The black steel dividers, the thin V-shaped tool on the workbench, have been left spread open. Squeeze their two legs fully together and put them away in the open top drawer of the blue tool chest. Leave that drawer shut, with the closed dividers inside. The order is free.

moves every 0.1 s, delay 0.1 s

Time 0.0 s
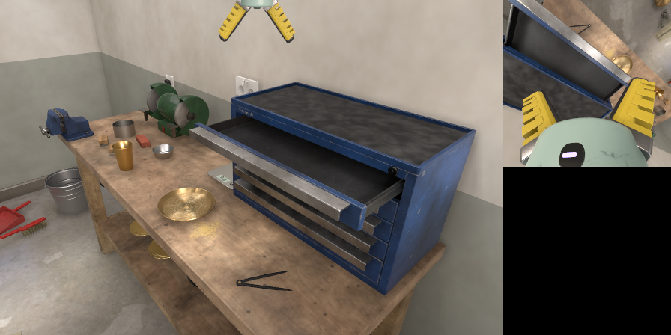C529 R502528430500600500400500507087e469453438

hold
R501500499
R502501495498499499500
R504503488496498498500
R506505480493497496500
R508506472491495495500e500505493
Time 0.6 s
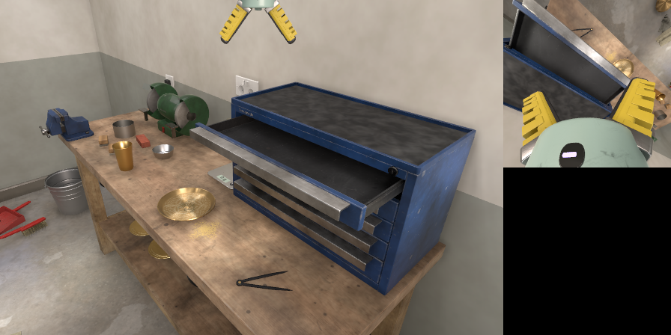C529 R503529426502600496400503505087e469454438

R510507465488493493500e499506491
R512507458485491492500e501509489
R513507453483488492500e500511488
R515505450481485492500e499513488
R515505449480483492500e498516487
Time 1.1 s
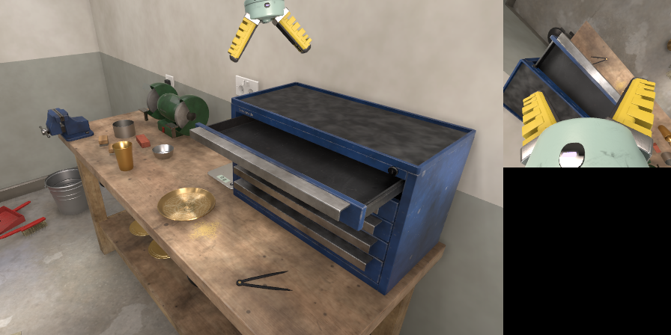C529 R509532407516595474402513488087e470458433

R515504451479480492500e497518486
R515504454479477493500e496517483
R514504459480475494500
R514506466481472495500
R512508473482470496500
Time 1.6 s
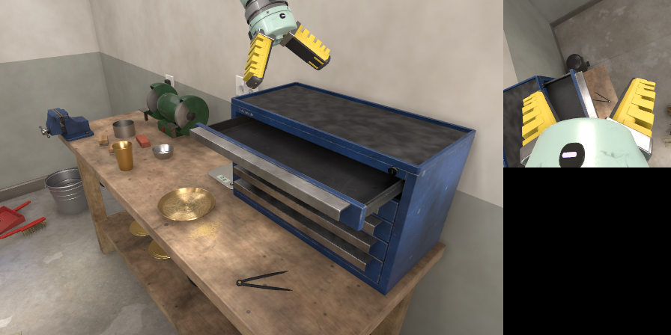C529 R516534384540579453416512448087e469466425

R508512481484469497500
R505515489487468498500
R500519498489468499500
R494523505492468500500
R489525512495469501500
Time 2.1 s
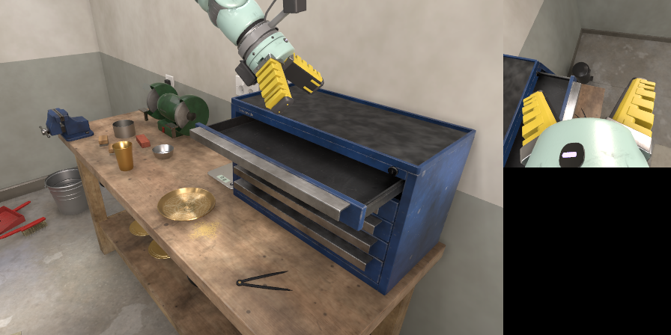C529 R519542377565567464455496411087e464476415

R484526515498471501500
R481525519500472501500
R479524521502475501500
R477522522504478501500
R477519521504481501500
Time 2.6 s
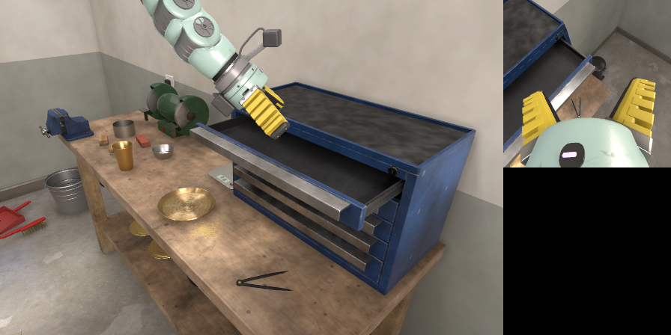C529 R511554386573568495500493400087e458484407

R479514519504484501500e491508489
R481512517504487501500e493506490
R485508512504490500500e494505490
R489506509503493500500
hold
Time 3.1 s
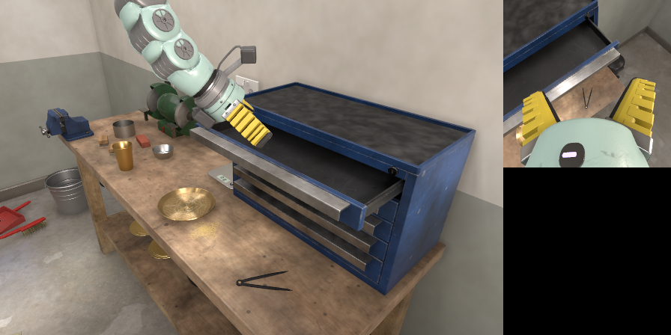C529 R502561394571568516524499403087e453489403

hold
R500500500501499500500
R500500500
hold
hold
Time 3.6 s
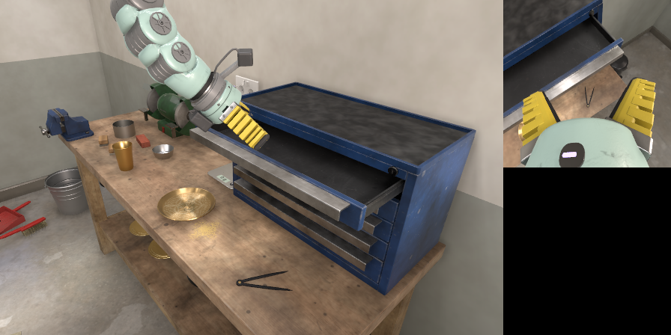C529 R501561395571568519526500403087e453490402

R500501500
R500504500e500504501
R500508500e500508501
R500512500e500512501
R500515500e500514500
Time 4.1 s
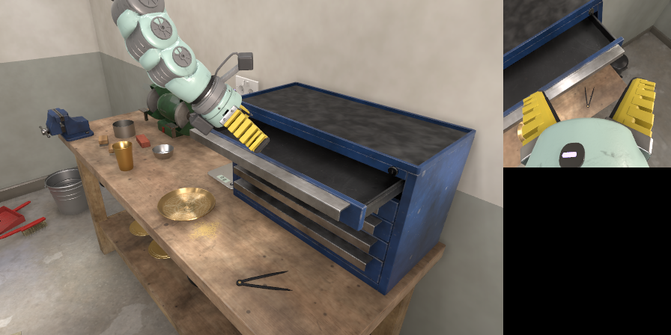C529 R501563395571568519526500403087e453491402

R500519500e500518500
R500522500e500521500
R500525500e500524501
R500527500e500527501
R500530500e500530501
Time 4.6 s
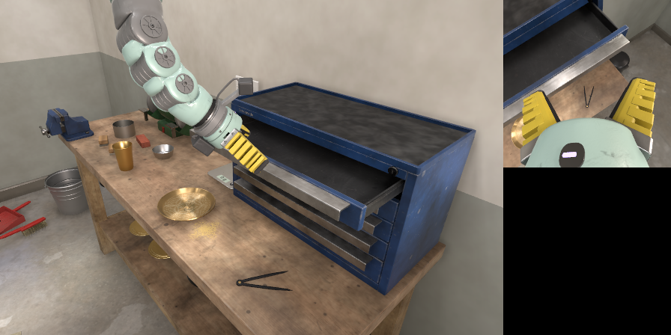C529 R501574395571568519526500403087e453502402

R500528500e500528501
R500526500e500526501
R500525500e500525501
R500525500e500524500
R500524500e500523500
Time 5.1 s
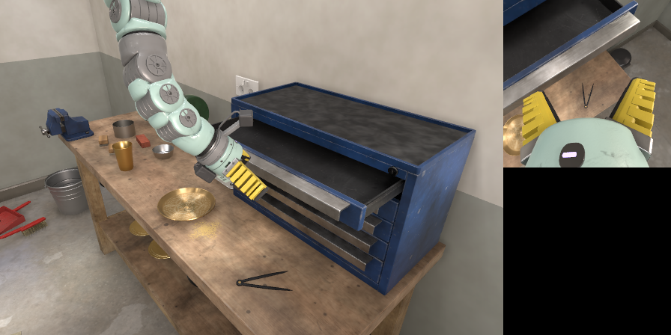C529 R501588395571568519526500403087e453516403

R500525500e500524500
R500526500e500525501
R499525500e500525501
R500523500e500522500
R500523500e500522500
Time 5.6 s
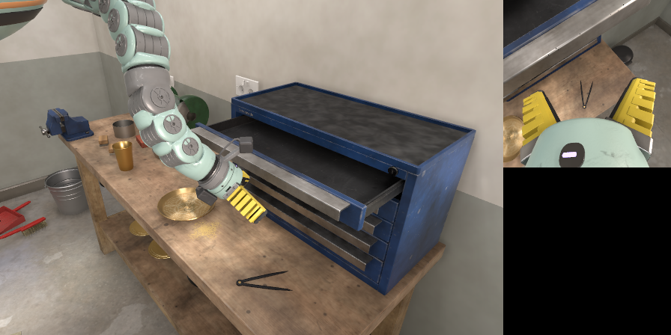C529 R501601395571568519526500403087e453529403

R500524500e500524500
R499525500e500525501
R500526500e500525500
R500526500e501525500
R500523500e501523500
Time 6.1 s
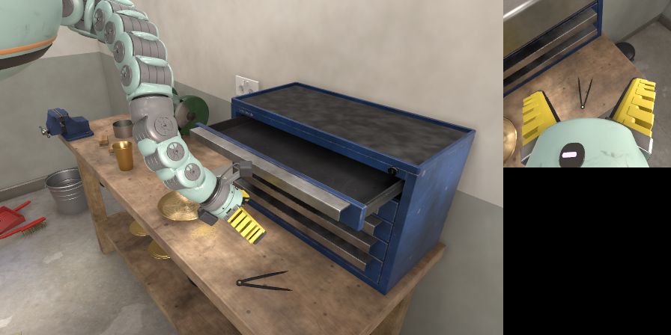C529 R501613395571568519526500403087e453541403

R500523500e500522500
R501524500e501523500
R500525500e500524500
R500525500e500525501
R500525500e500524501
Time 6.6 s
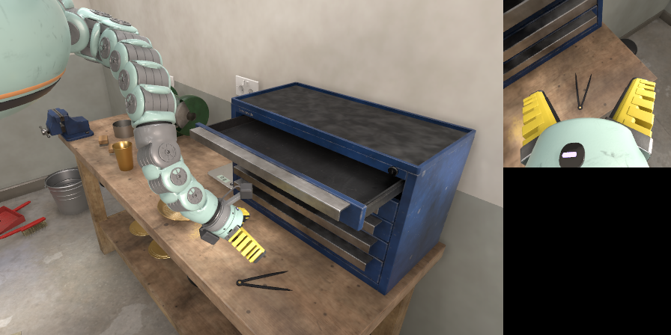C529 R501625395571568519526500403087e453553402

R500525500e500525501
R500524500e500523500
R500524500e500523500
R500524500e500524500
R500525500e500525501
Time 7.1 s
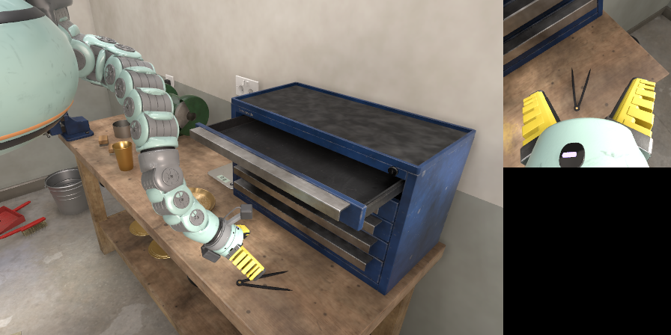C529 R501638395571568519526500403087e453566403

R500525500e500524501
R500524500e500523500
R500524500e500523500
R500522500e500522500
R500520500e500519500
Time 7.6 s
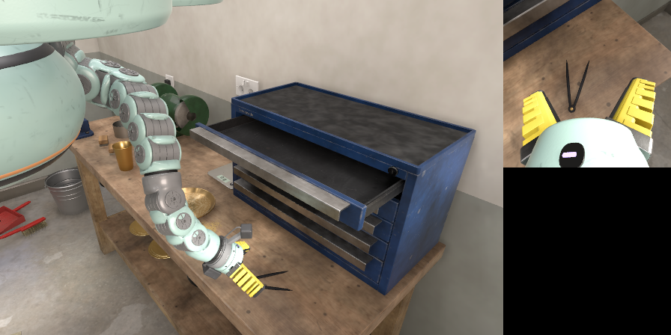C529 R501650395571568519526500403087e453578403

R500516500e500515499
R500513500e501512500
R500509500e500508500
hold
R500503500
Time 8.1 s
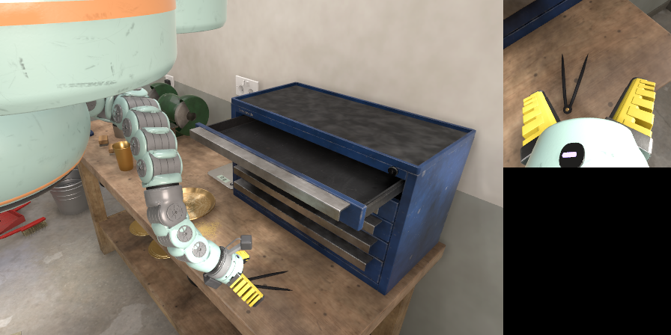C529 R501657395571568519526500403087e453585402

hold
hold
hold
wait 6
R507503510500505499476
R512507520500510498500
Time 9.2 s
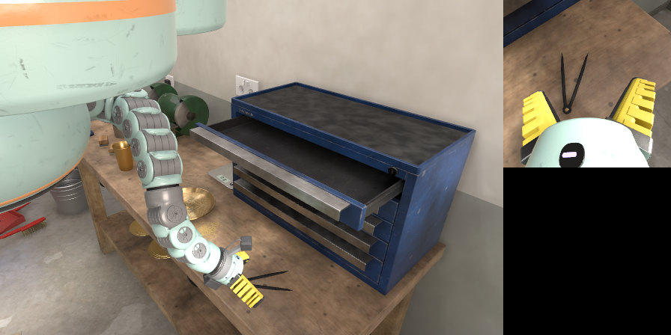C529 R501657395571568519525500403087e453586402

R516512526500512497500e508516538
R514515521499511497500e502522542
R511517515499509498500e499526535
R509516510500506498500e496524522
R505515504e495521510
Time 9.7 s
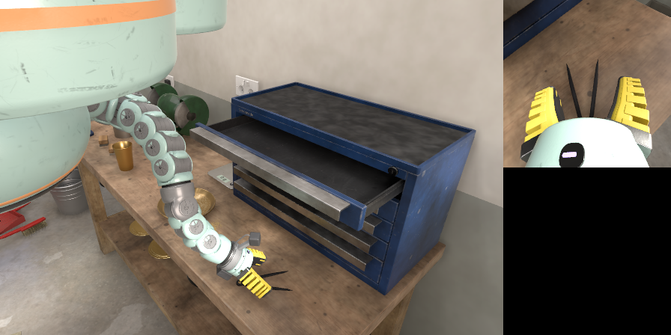C529 R508664405576565506508500400068e455594418

R503512501
R500508500
hold
hold
R500502501500500500497
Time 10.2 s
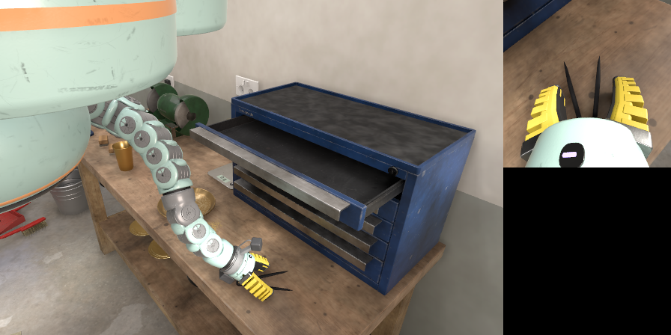C529 R509668406577564505507500400064e454600421

R500503501
R500504501
hold
hold
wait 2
R500502502500500501490
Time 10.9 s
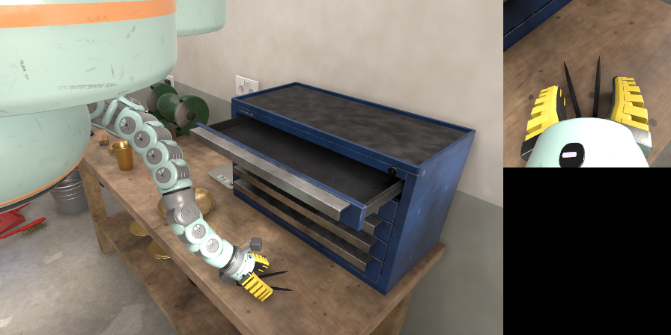C529 R509668406577564505506500400064e453601421

R500501504500500501490
R500501504500500500490
R500502504500500500460
R501502502500500500460
R501503502500500500460
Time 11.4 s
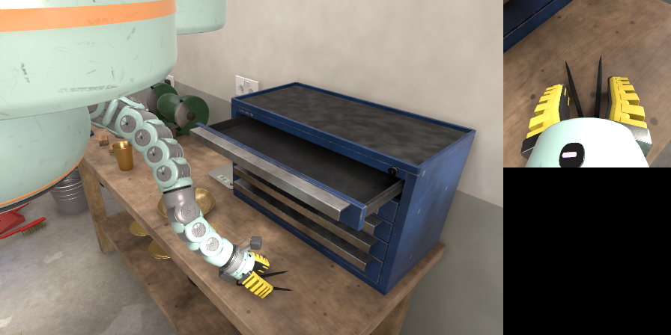C529 R509668407576564505506500400052e454600421

R501503502500500500463
hold
hold
hold
R499503500500500500497
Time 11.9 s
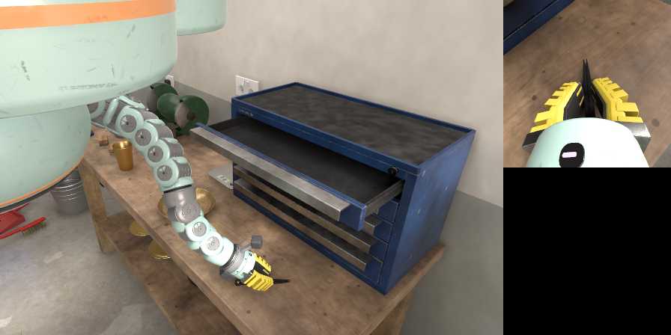C529 R509668407577564505506500400011e454600422

hold
hold
hold
R491503492500496501500
R484502485500491501500
R478502479499487501500
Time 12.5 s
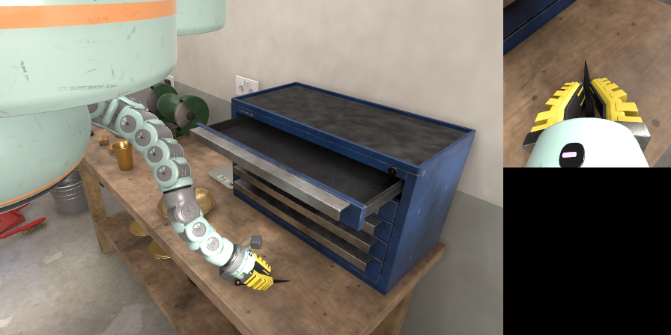C529 R509667407577564507508500400007e453600421

R478502480500484500500
R480502482500482500500
R479502482500482501500e476513467
R480503485500483501500e476513467
R481503487501484501500e476513466
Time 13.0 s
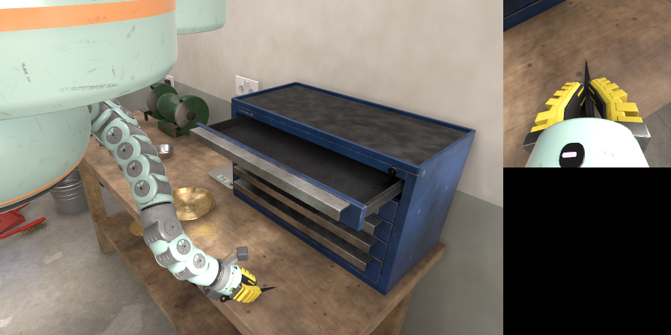C529 R499667398572564526534500406005e444604407

R482504489501485501500e482510468
R482504489500487501500e490505472
R486504491500491501500e497500480
R490503494e499499489
R494503498500498501500e499500496
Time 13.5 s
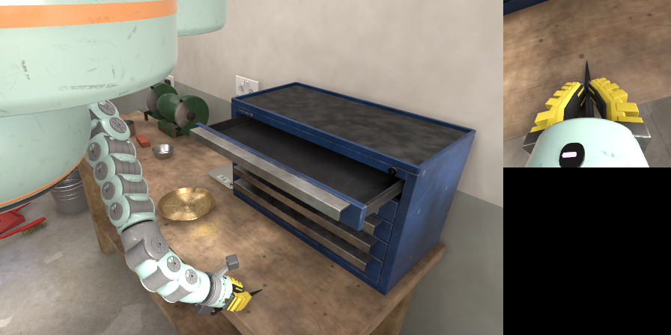C529 R493667393565564542554500416005e437607394

Re499501499
hold
hold
R501503503
R506502505
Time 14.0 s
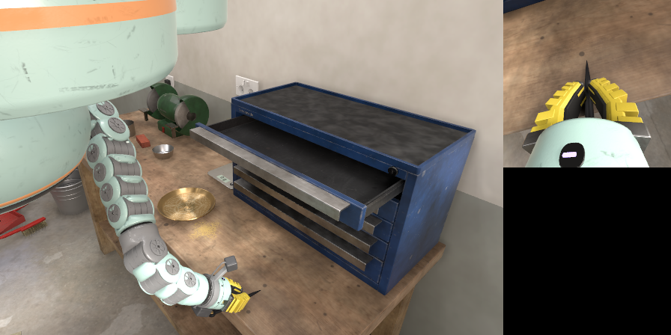C529 R493667392564564543556500417004e437607393

R506502506
hold
hold
R499502501500500500527
hold
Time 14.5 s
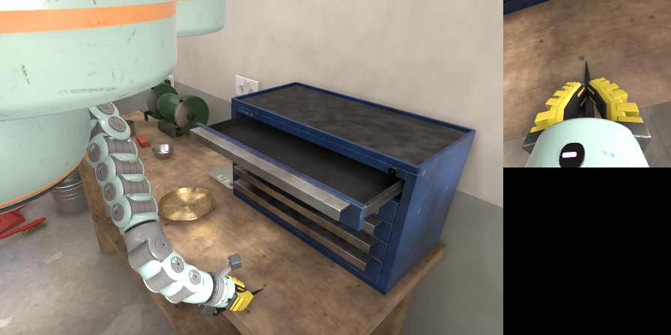C529 R495667393564564543556500417003e439606393

hold
hold
hold
hold
R500500500
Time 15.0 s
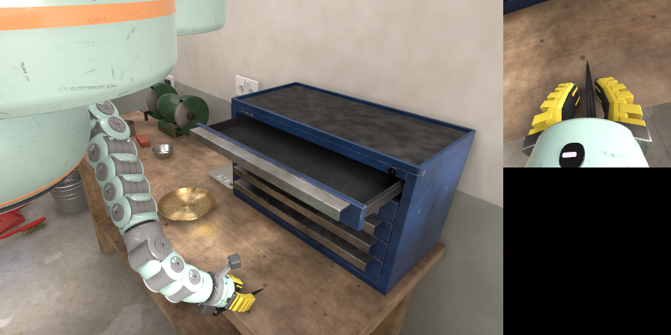C529 R495667394564564542556500417030e439607393

R504497502
R508494504500501500500
R513495506
R513500508500502501500
R510506506
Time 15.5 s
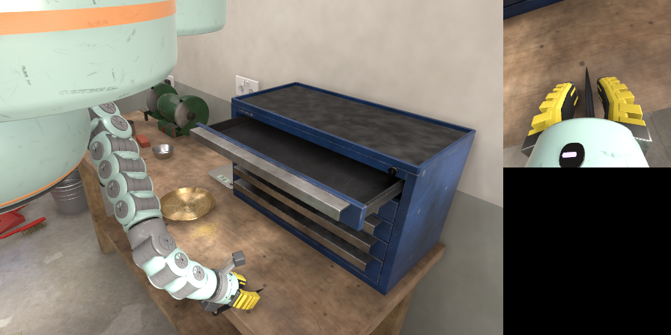C529 R497666395564564542555500417031e441606395

R505508505
R502506501
hold
R500503501500500500500
hold
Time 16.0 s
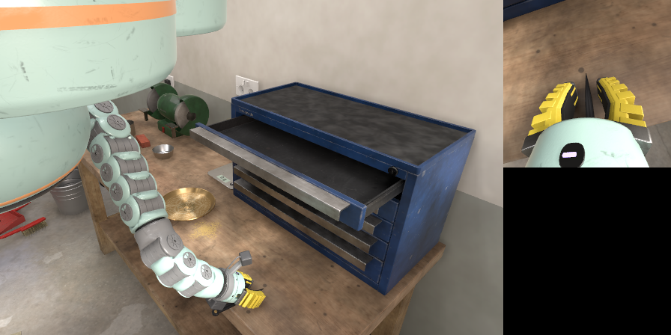C529 R500667396565564541554500416031e443606395

hold
hold
R500503501500500500490
R500503501500500500490
R500503501500500500490
hold
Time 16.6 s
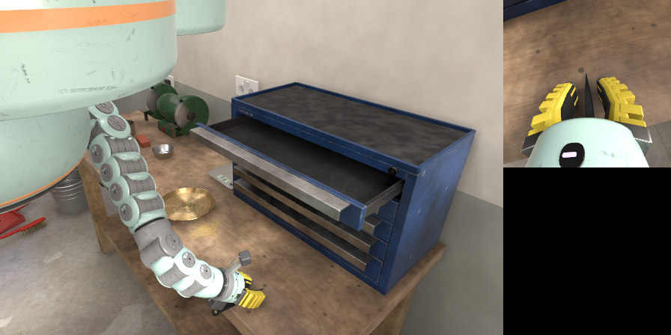C529 R500667397565564541553500415031e443607395

hold
R500504502500499501490
R500504502500499501490
R499504502500500500490
R499504502500500500490
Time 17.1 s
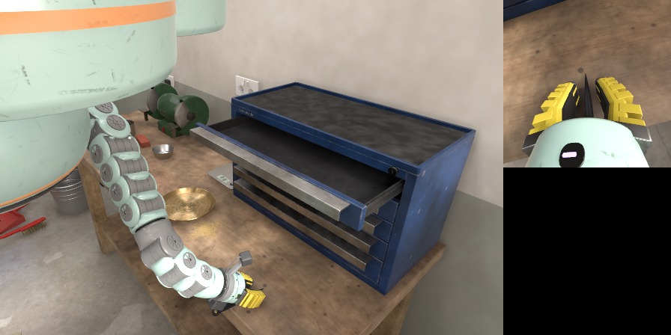C529 R501667396565564541554500416026e443606394

R498504504500499501491
R498504504500499501500
hold
R497504503501500500497
hold
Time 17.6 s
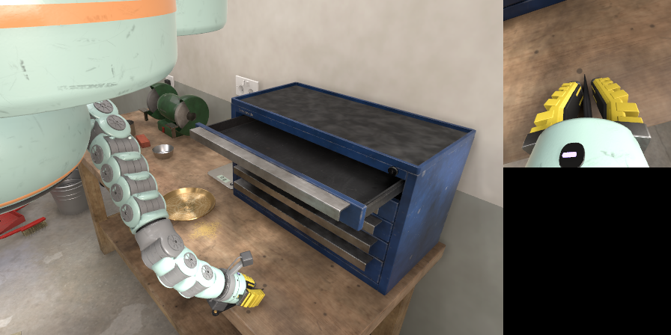C529 R501667396565564541554499416013e443606394

hold
hold
hold
R497504503500500501496
R497504503500500501497
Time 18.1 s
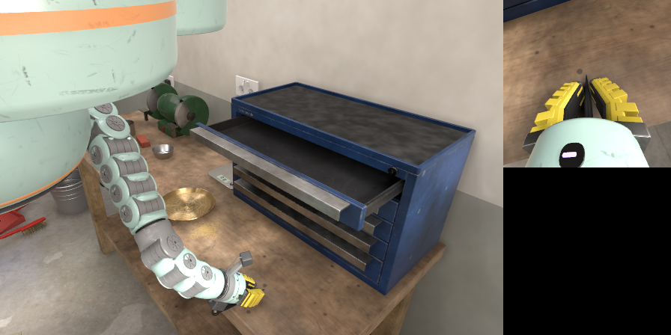C529 R501667396565564541553500415008e443606394

R497504503500500501506
hold
R497504502
hold
hold
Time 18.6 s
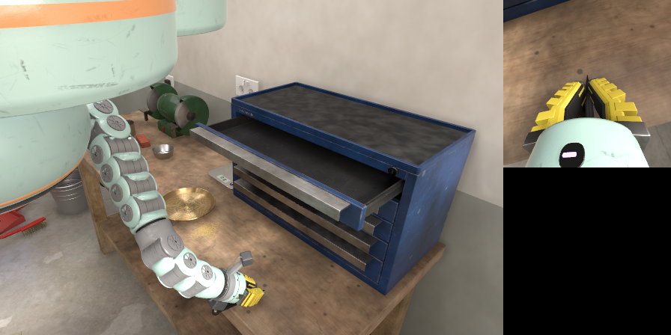C529 R501667396565564541553500415003e443606395

hold
hold
R497504502500499501497
hold
hold
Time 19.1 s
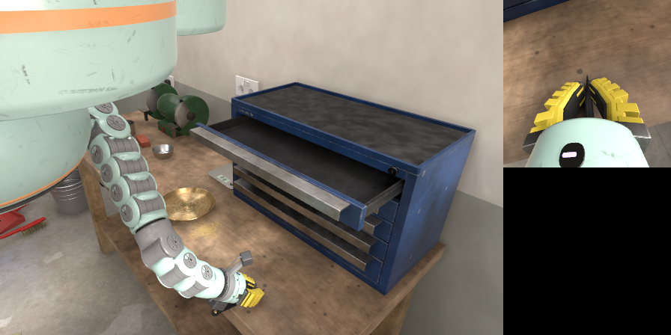C529 R501667396565564541554500416007e443606394

R488504497500499501506
R478502492
R472502488500499501500
R476502489499498501505
R486502493
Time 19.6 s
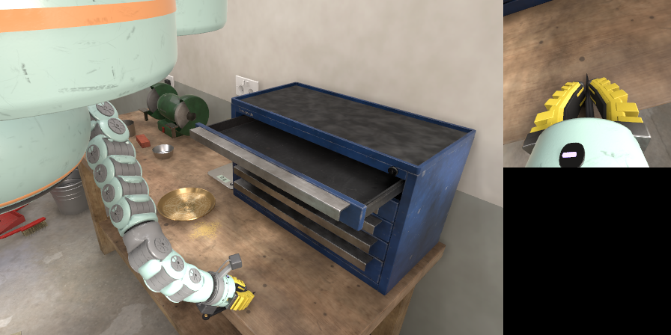C529 R494667394564564542555500417007e438608394

hold
R496502498500500501497
hold
hold
hold
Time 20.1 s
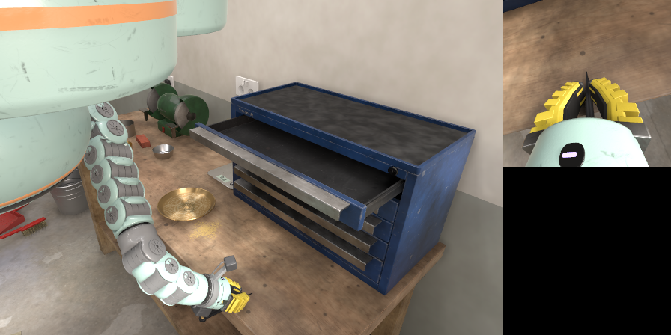C529 R492667392564564543556500417007e436608393

hold
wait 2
R497502499500500501505
hold
hold
R505502505
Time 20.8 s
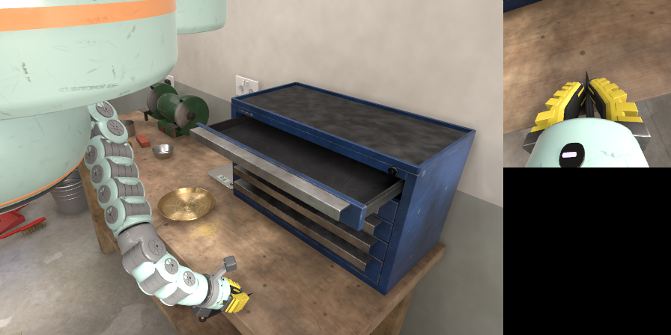C529 R492667392564564543556500417004e436608393

R512502511
R517502515
R518502518
R511502514
hold
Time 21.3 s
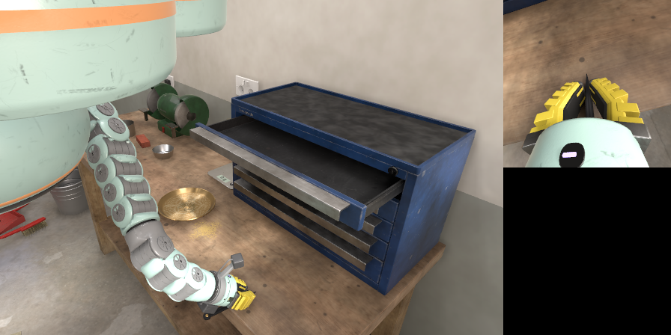C529 R496667395563565542555500417007e440607395

R502502506
hold
hold
R501501503
R501501501
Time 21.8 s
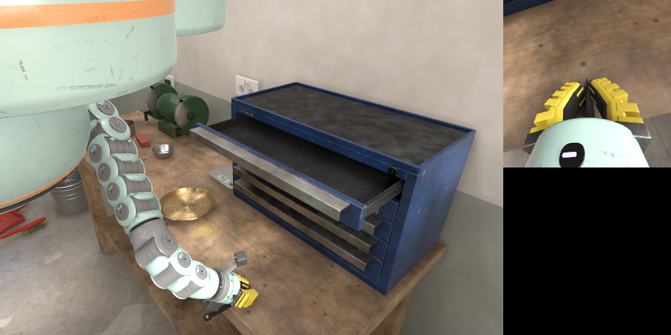C529 R497667396563565542555500417007e440607395

hold
hold
R501501501
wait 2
R501500500
R501499500
R503499502
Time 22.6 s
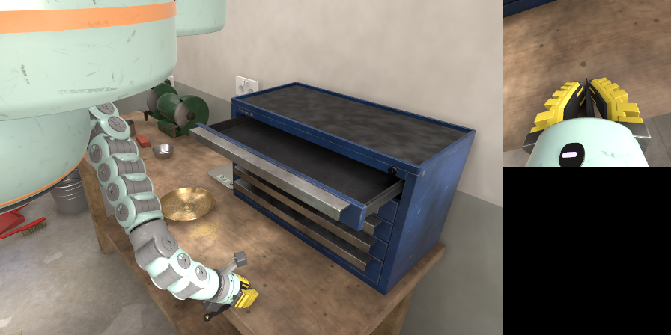C529 R497667396563565543556500417007e441607394

R505499504
R507499505
R507499505500500499494
R505500503
R504500504
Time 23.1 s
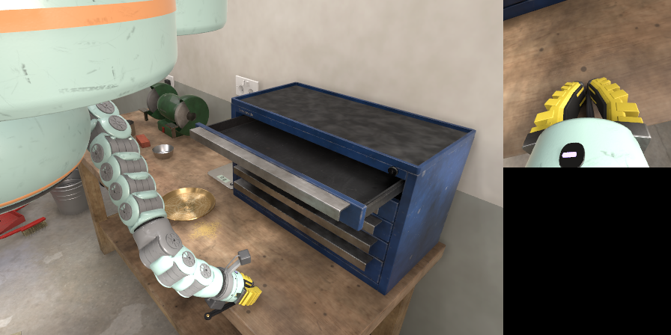C529 R500667397564564543556500417006e443606395

R504500503
R503500502
hold
R500500500
hold
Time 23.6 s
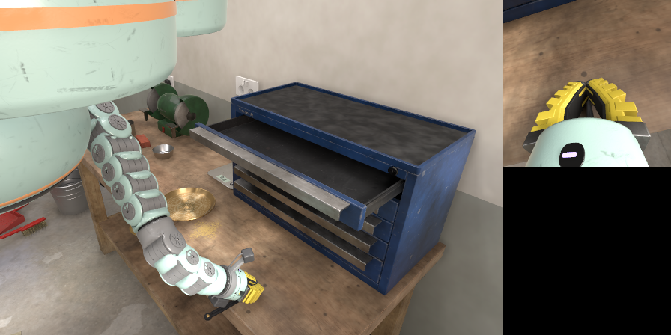C529 R502667398564564542556500417000e444606396

hold
hold
R500499500
R499499499
R496499497
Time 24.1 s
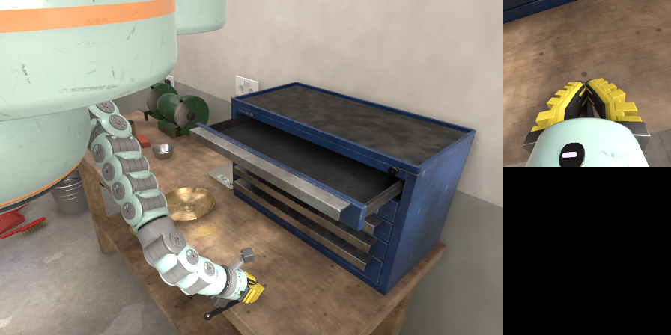C529 R501667398564564543556500417000e444606396

R494499495
R493500495
R494499496
R495500496
hold
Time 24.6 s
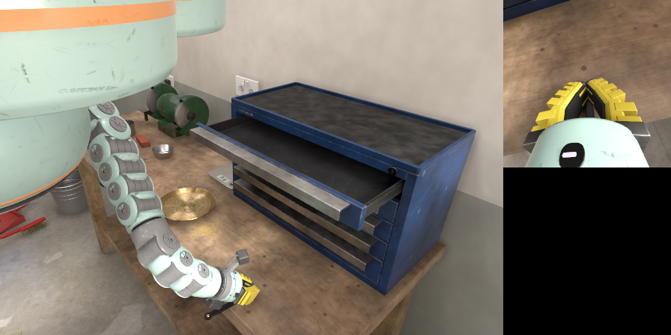C529 R498666396564564543556500417000e441607395

hold
hold
hold
R497500498
R495500497
R493500495
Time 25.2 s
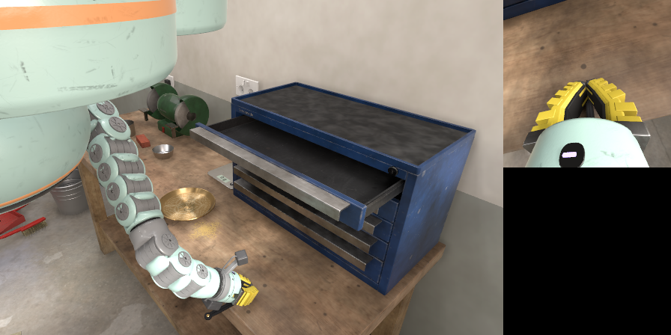C529 R498666396564564543556500417000e440607395

R493500495
R493500495
R494500496
hold
hold
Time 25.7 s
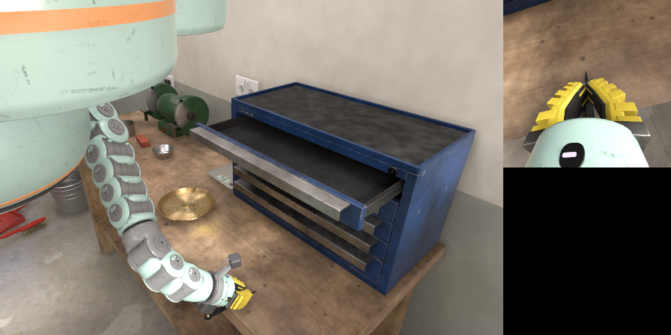C529 R494667394564564543556500417000e437608394

R500500500
hold
hold
R500501500
R501502501
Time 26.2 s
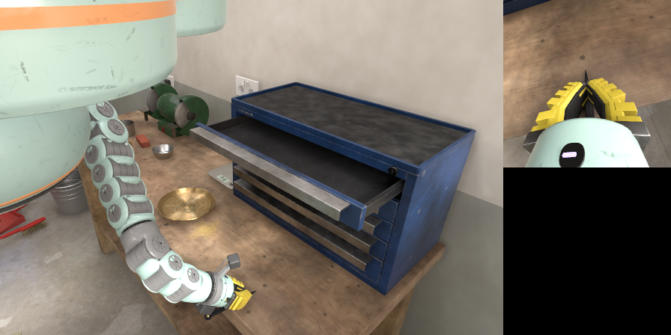C529 R494667393564564543556500417000e437608394

R501503501
R501503501
R502503502
R505503504
R507503506
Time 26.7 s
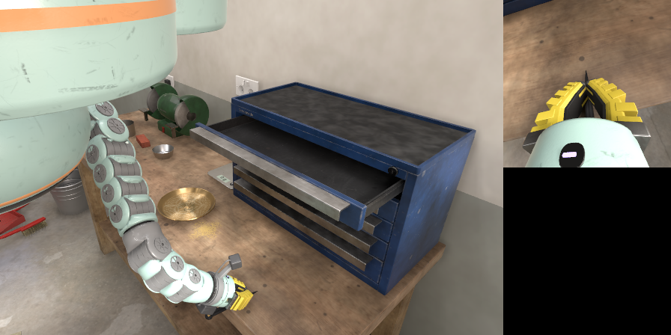C529 R495667393564564543556500417000e438607393

R506503507
R505503506
R505503506
hold
hold
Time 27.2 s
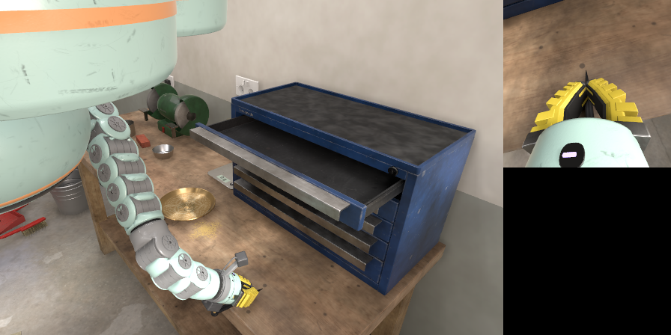C529 R498667396564564543556500417000e441607394

hold
R500500501500500500526
R499498500
R497498498
R493499494500501500500
R485500489499502500500
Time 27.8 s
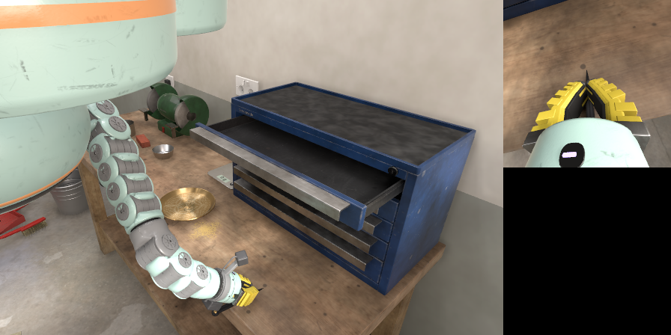C529 R498666396564564543556500417000e441607395

R478501486500502500500
R473501485500502500500e478504494
R474501484500502500500e477504493
R478501487500502500500
R484501489
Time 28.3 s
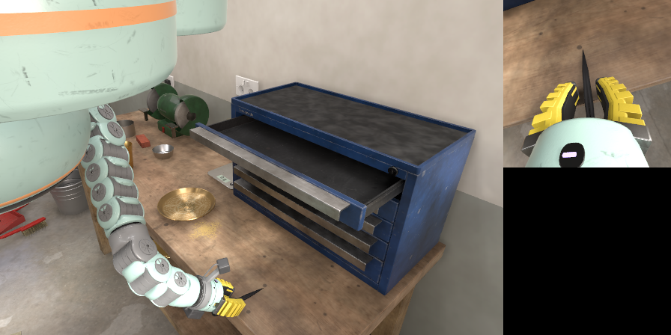C529 R488667389565564540553500415028e431609393

R491504494500501500500
R498507498
R501507501
R501505501
hold
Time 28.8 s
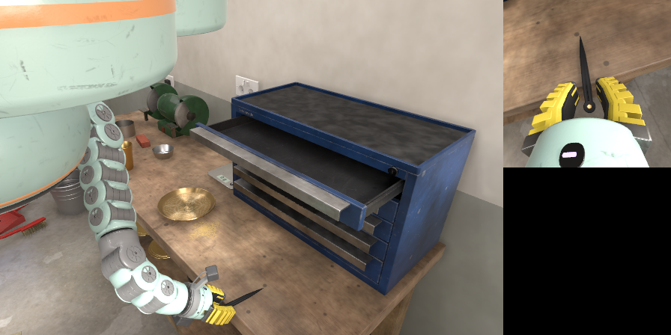C529 R484669386566564539551500414028e429610391

hold
hold
R500500500500500500472
hold
hold
hold
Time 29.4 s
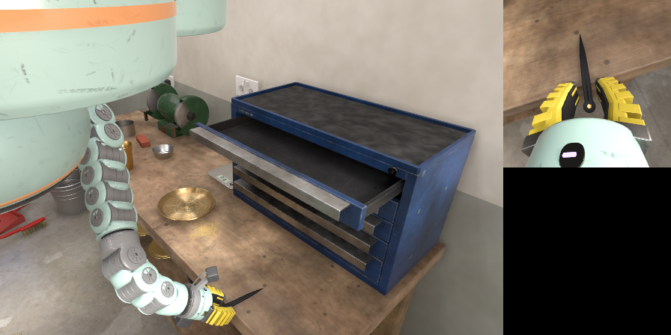C529 R483669386566564539551500414025e429610391

hold
hold
hold
hold
hold
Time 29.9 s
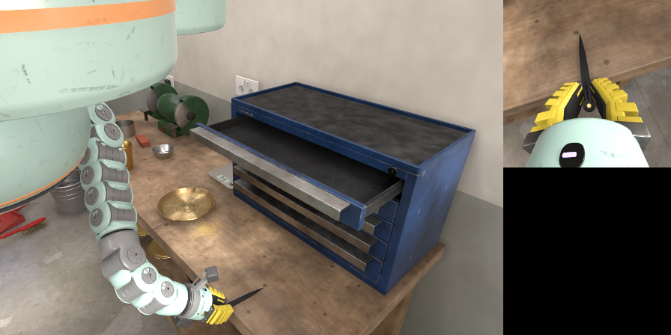C529 R483669386566564539551500414009e429610391

hold
R500495500500501500500
R501484498500502500500
R503472494500504500500
R506465491500507500500
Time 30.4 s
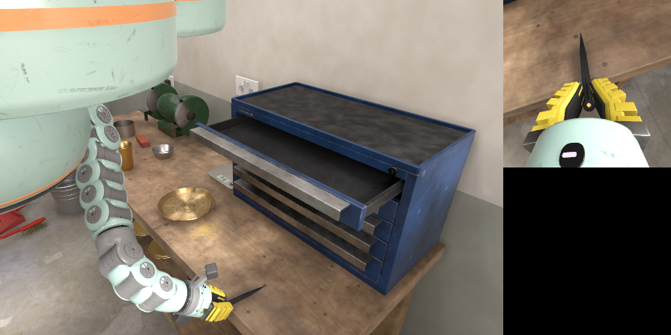C529 R483665386566565538550500413008e426610392

R508463491500510500500
R508466492500512499500
R508470491501512499500
R505482494501508499500
R502493497
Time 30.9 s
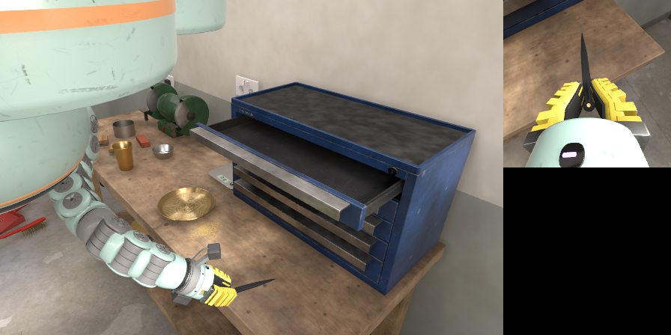C529 R487649381572565526534500406008e415603388

hold
R500500499
hold
R500499500
R500496500e498499500
R500491500e499494500
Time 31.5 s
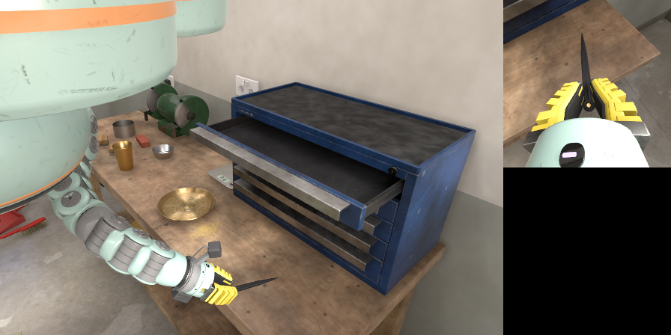C529 R487648381572564525533500405008e415602388

R500485499e499486499
R500483500e500482500
R500477500e500477500
R501474501e500473499
R500470500e499470498
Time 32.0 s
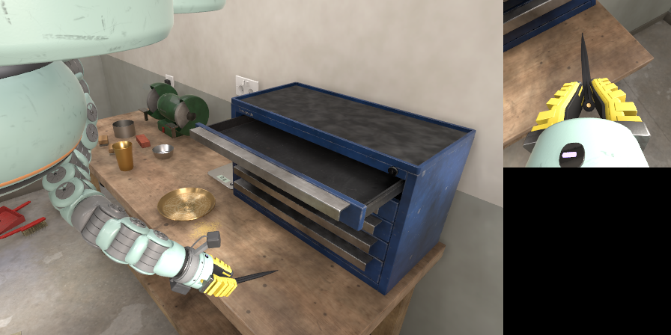C529 R487640381572564525532500405008e414595388

R500468500e498469498
R500471501e499472499
R500477500e500477500
R500479500e500479500
R500479500e500480501
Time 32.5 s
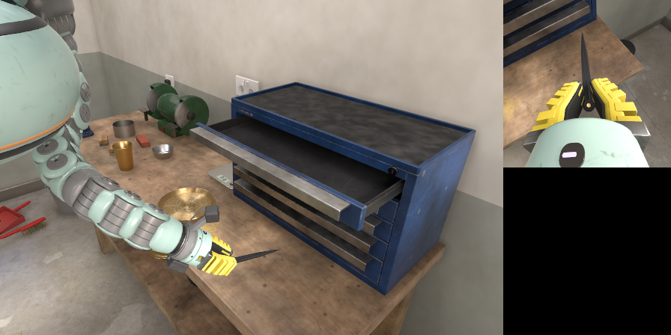C529 R487626381572564525533500405008e414581387

R500480500e500480500
R500481500e500481500
R500481500e500482501
R500481500e500481501
R500477500e499478500
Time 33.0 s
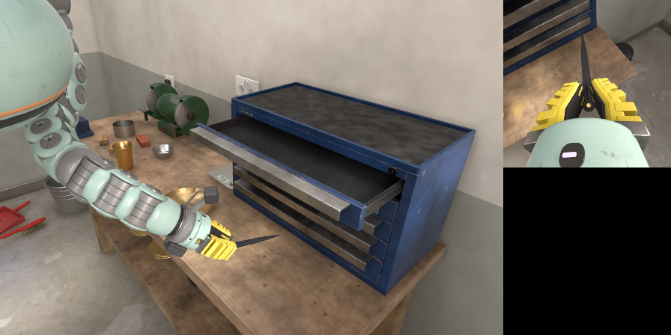C529 R487616381572564525533500405008e414571387

R500475500e499475500
R499476499e500475500
R500477500e500476500
R500475500e499476499
R500476500e500476500
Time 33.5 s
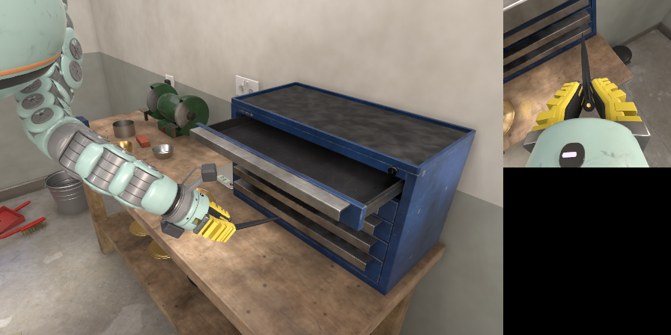C529 R487604381572564525533500405008e414559388

R500478500e500476500
R501477500e501476500
R500476500e500476500
R500475500e499475499
R500477501e500476500
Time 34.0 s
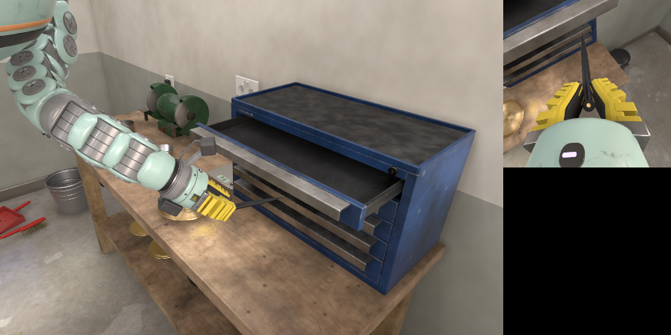C529 R487592381572564525532500405008e414547388

R500480500e501477501
R500485500e502481501
R500489500e501488501
hold
hold
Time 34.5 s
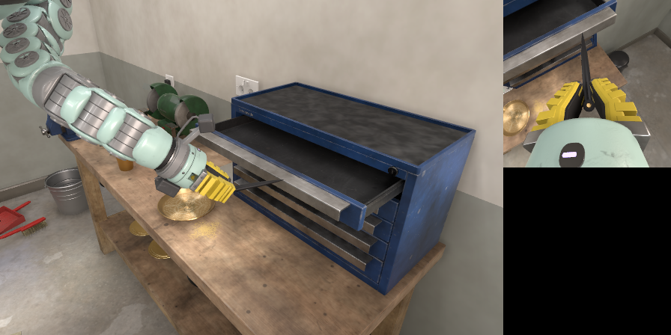C529 R487583381572564525533500405008e415537388

hold
hold
R512497505499502495500
R525495511499503490500
R537493518499504486500
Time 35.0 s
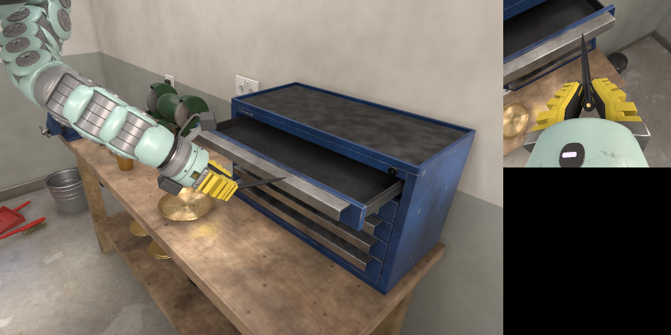C529 R490582382575562523531498405008e415538388

R540491521499506484500
R543488524499508483500
R542486525499510483500
R539485526500511484500
R535486528501513485500
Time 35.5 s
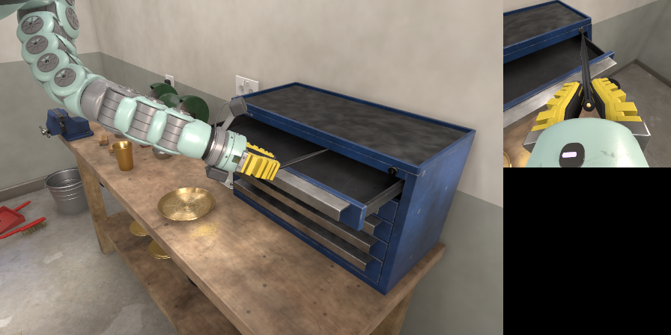C529 R510577393591539512517490402008e423545397

R532486528501515487500
R529487530502516489500
R524488530503517491500
R519490532504517493500
R513492533505518496500
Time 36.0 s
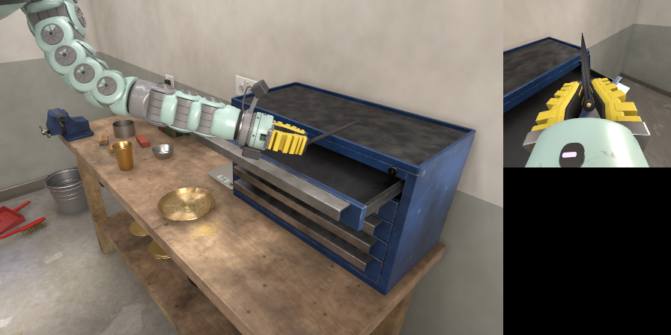C529 R524571406597521489490493401008e432551413

R508496535506518499500
R501501537507518504500
R496504539508516507500
R491508541508514510500
R487509542507513511500
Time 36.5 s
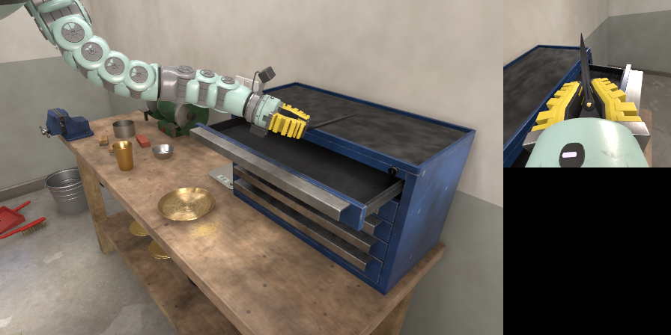C529 R526571424589528465462504407008e439549431

R482511543507512514500
R478511545507510515500
R476510545507507516500
R475509542506505516500
R477507534504504514500
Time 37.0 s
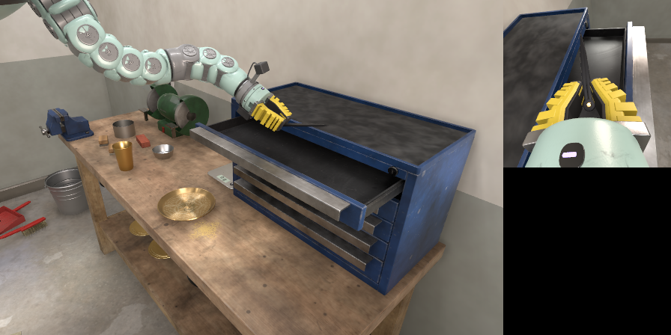C529 R516576445573553457447504415008e440547449

R481505527503503511500e497495524
R489502517502501507500e498496516
R496500507
hold
R500500500
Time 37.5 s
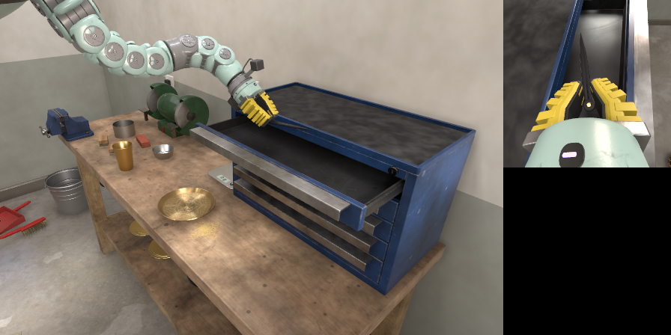C529 R510578455564564457444500417008e439545458

hold
R501505502
R504517504
R505528505501501501500
R503533504502501503500
R501530503503500504500
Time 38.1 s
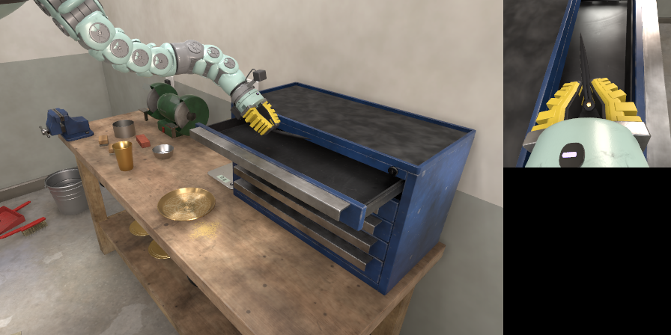C529 R512586456563565457443500418008e441545460

R499527501503499504500
R499522499503500504500
R500516500
R500510500502500502500
hold
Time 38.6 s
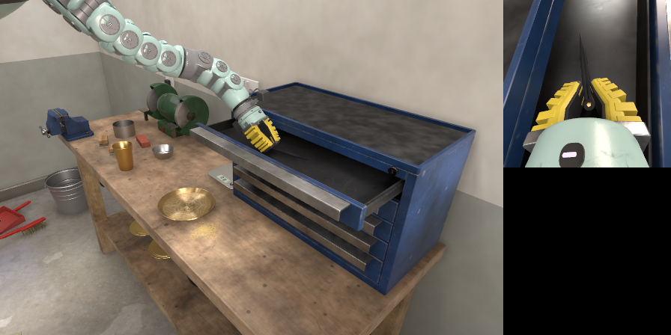C529 R512597457559570459444500417008e446544463

R501501500
R500501500
hold
R500501500500500500527
hold
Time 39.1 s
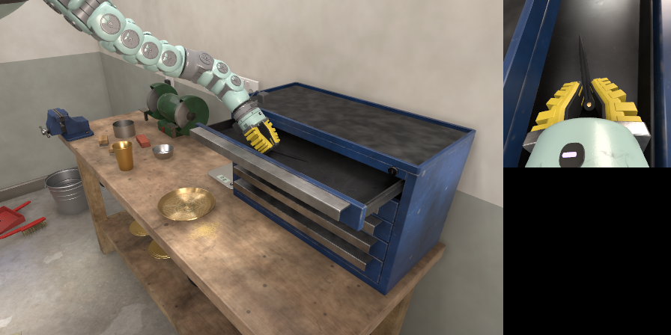C529 R512598457559571460444500417008e446544463

hold
hold
hold
hold
R499500501
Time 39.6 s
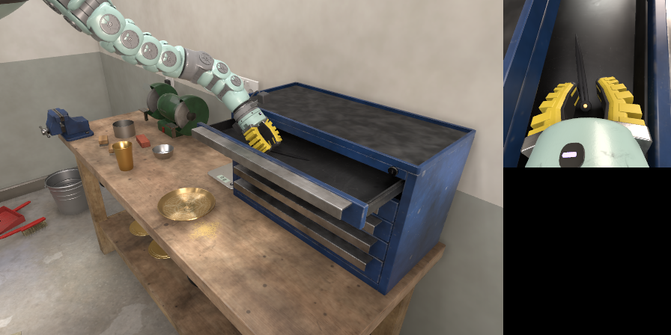C529 R512598456559571460444501417029e446544462

R499491500
R500480498499498500500
R500474496499497500500
R495475491500495500500e490503477
R492477485500494500500e489503467
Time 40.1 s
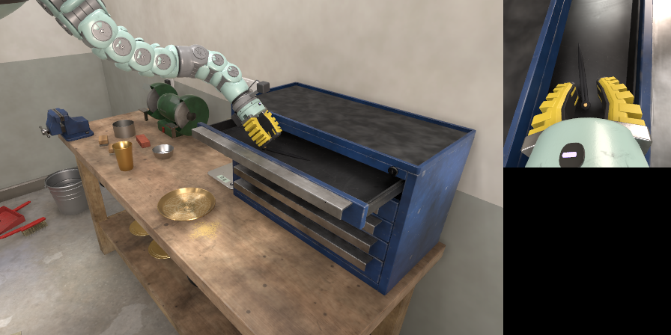C529 R511590456560571462446501416030e443545459

R489479482499493499500e489501463
R485483478499492499500e486501456
R477490471499489500500
R471498462499487500500
R467501458500487500500
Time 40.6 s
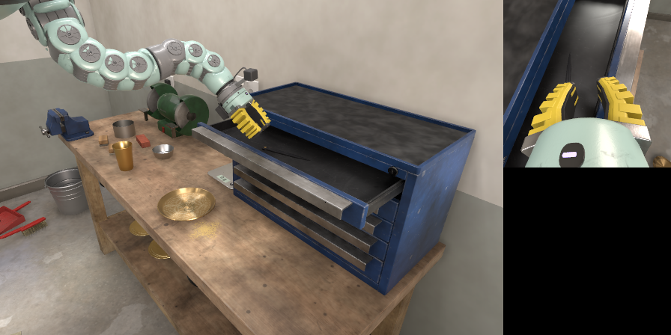C529 R502581444566570471460500408030e435546439

R466502456500487500500
R465502456500486499500
R466508458500485499500
R471520464500485500500
R480530471500486499500
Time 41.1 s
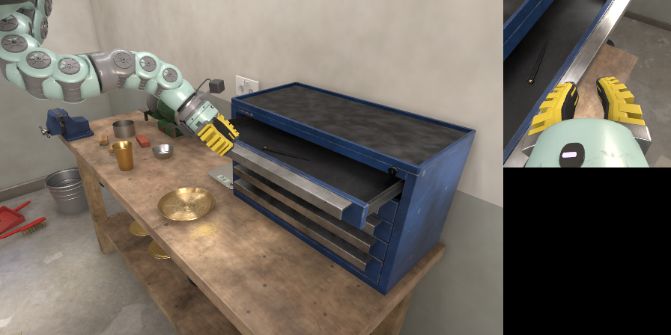C529 R485583424572569488483500401030e414544411

R493536484500488499500e487509487
R500532495500491499500
R502519501
hold
hold
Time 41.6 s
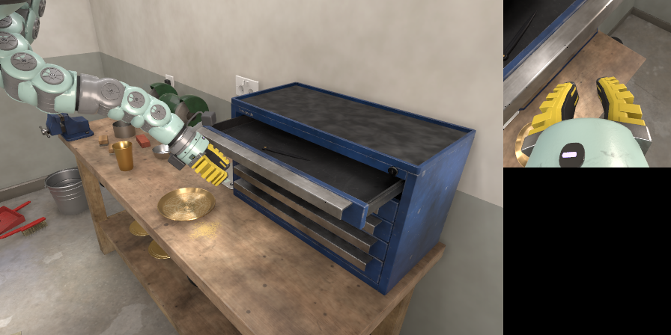C529 R482596418573568499498500400030e408547404

hold
R509501508500500499500
R520501517
R527500524500500498500
R528499525500500498500
R528499527500500497500
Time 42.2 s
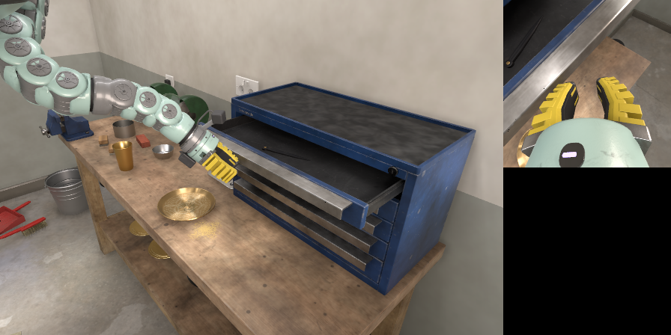C529 R489597423574567498498500400029e413549409

R529499527500500497500
R528499526500500497500
R528498526500499497500
R527498525500500497500
R527498524500500497500
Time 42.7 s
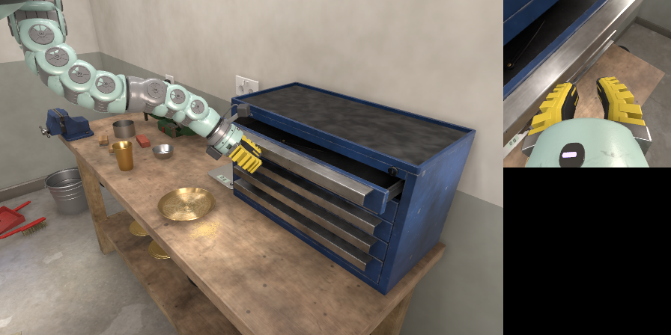C529 R503597436577564498498500400030e426553421

R524499522
R521499519500500498500
R517499515500500498500
R513499512
R506499506500500499500
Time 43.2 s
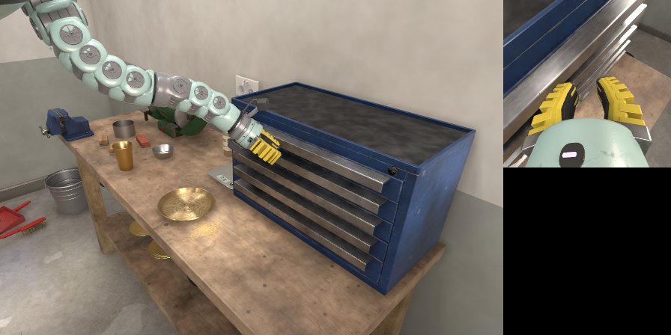C529 R515597446579561498498500400030e436552434

hold
R504499504
hold
hold
R496494495500500501540e493502494
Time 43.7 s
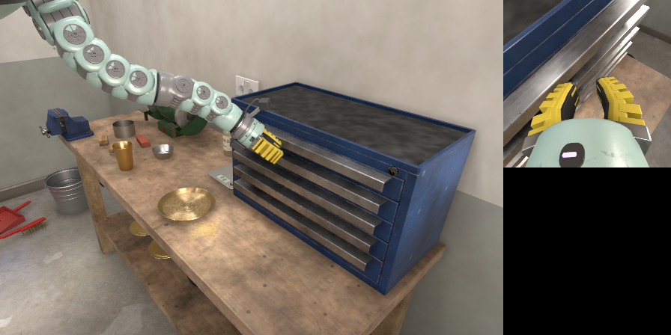C529 R515597447580560498498500400029e436552435

R486489487500500502540e485501481
R477486476500501502540
R472487474500500503500
R474488475500500503500
R479490481
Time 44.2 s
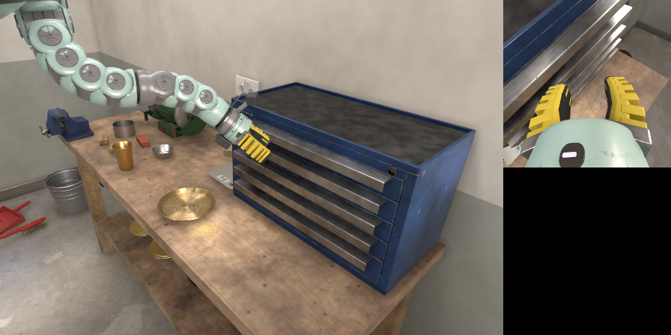C529 R506591438578563498498500400053e428552425

R488495489500500501500
hold
hold
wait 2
R499500499
hold
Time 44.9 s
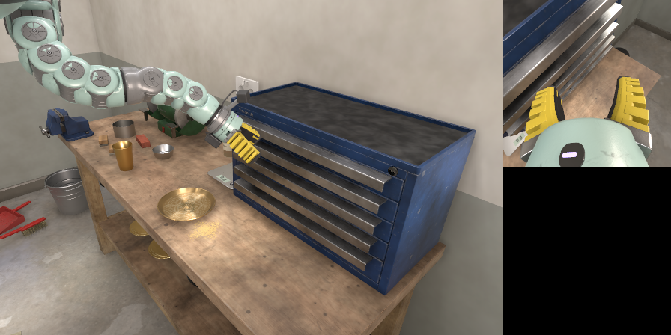C529 R501589435577564498498500400071e424550418

hold
hold
hold
hold
hold
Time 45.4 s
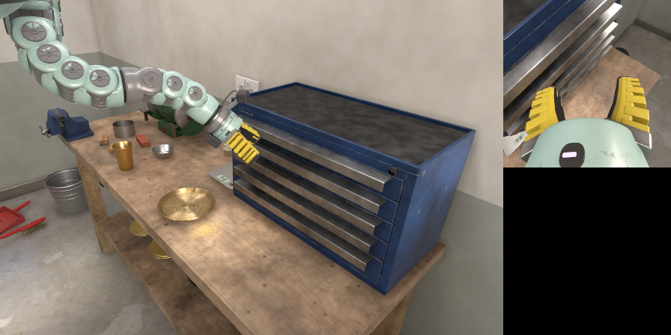C529 R501589434577564498498500400071e424550418

hold
hold
hold
hold
hold
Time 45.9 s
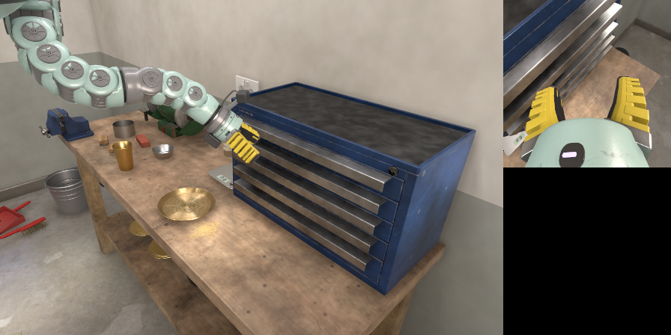C529 R501589434577564498498500400071e424550418

done
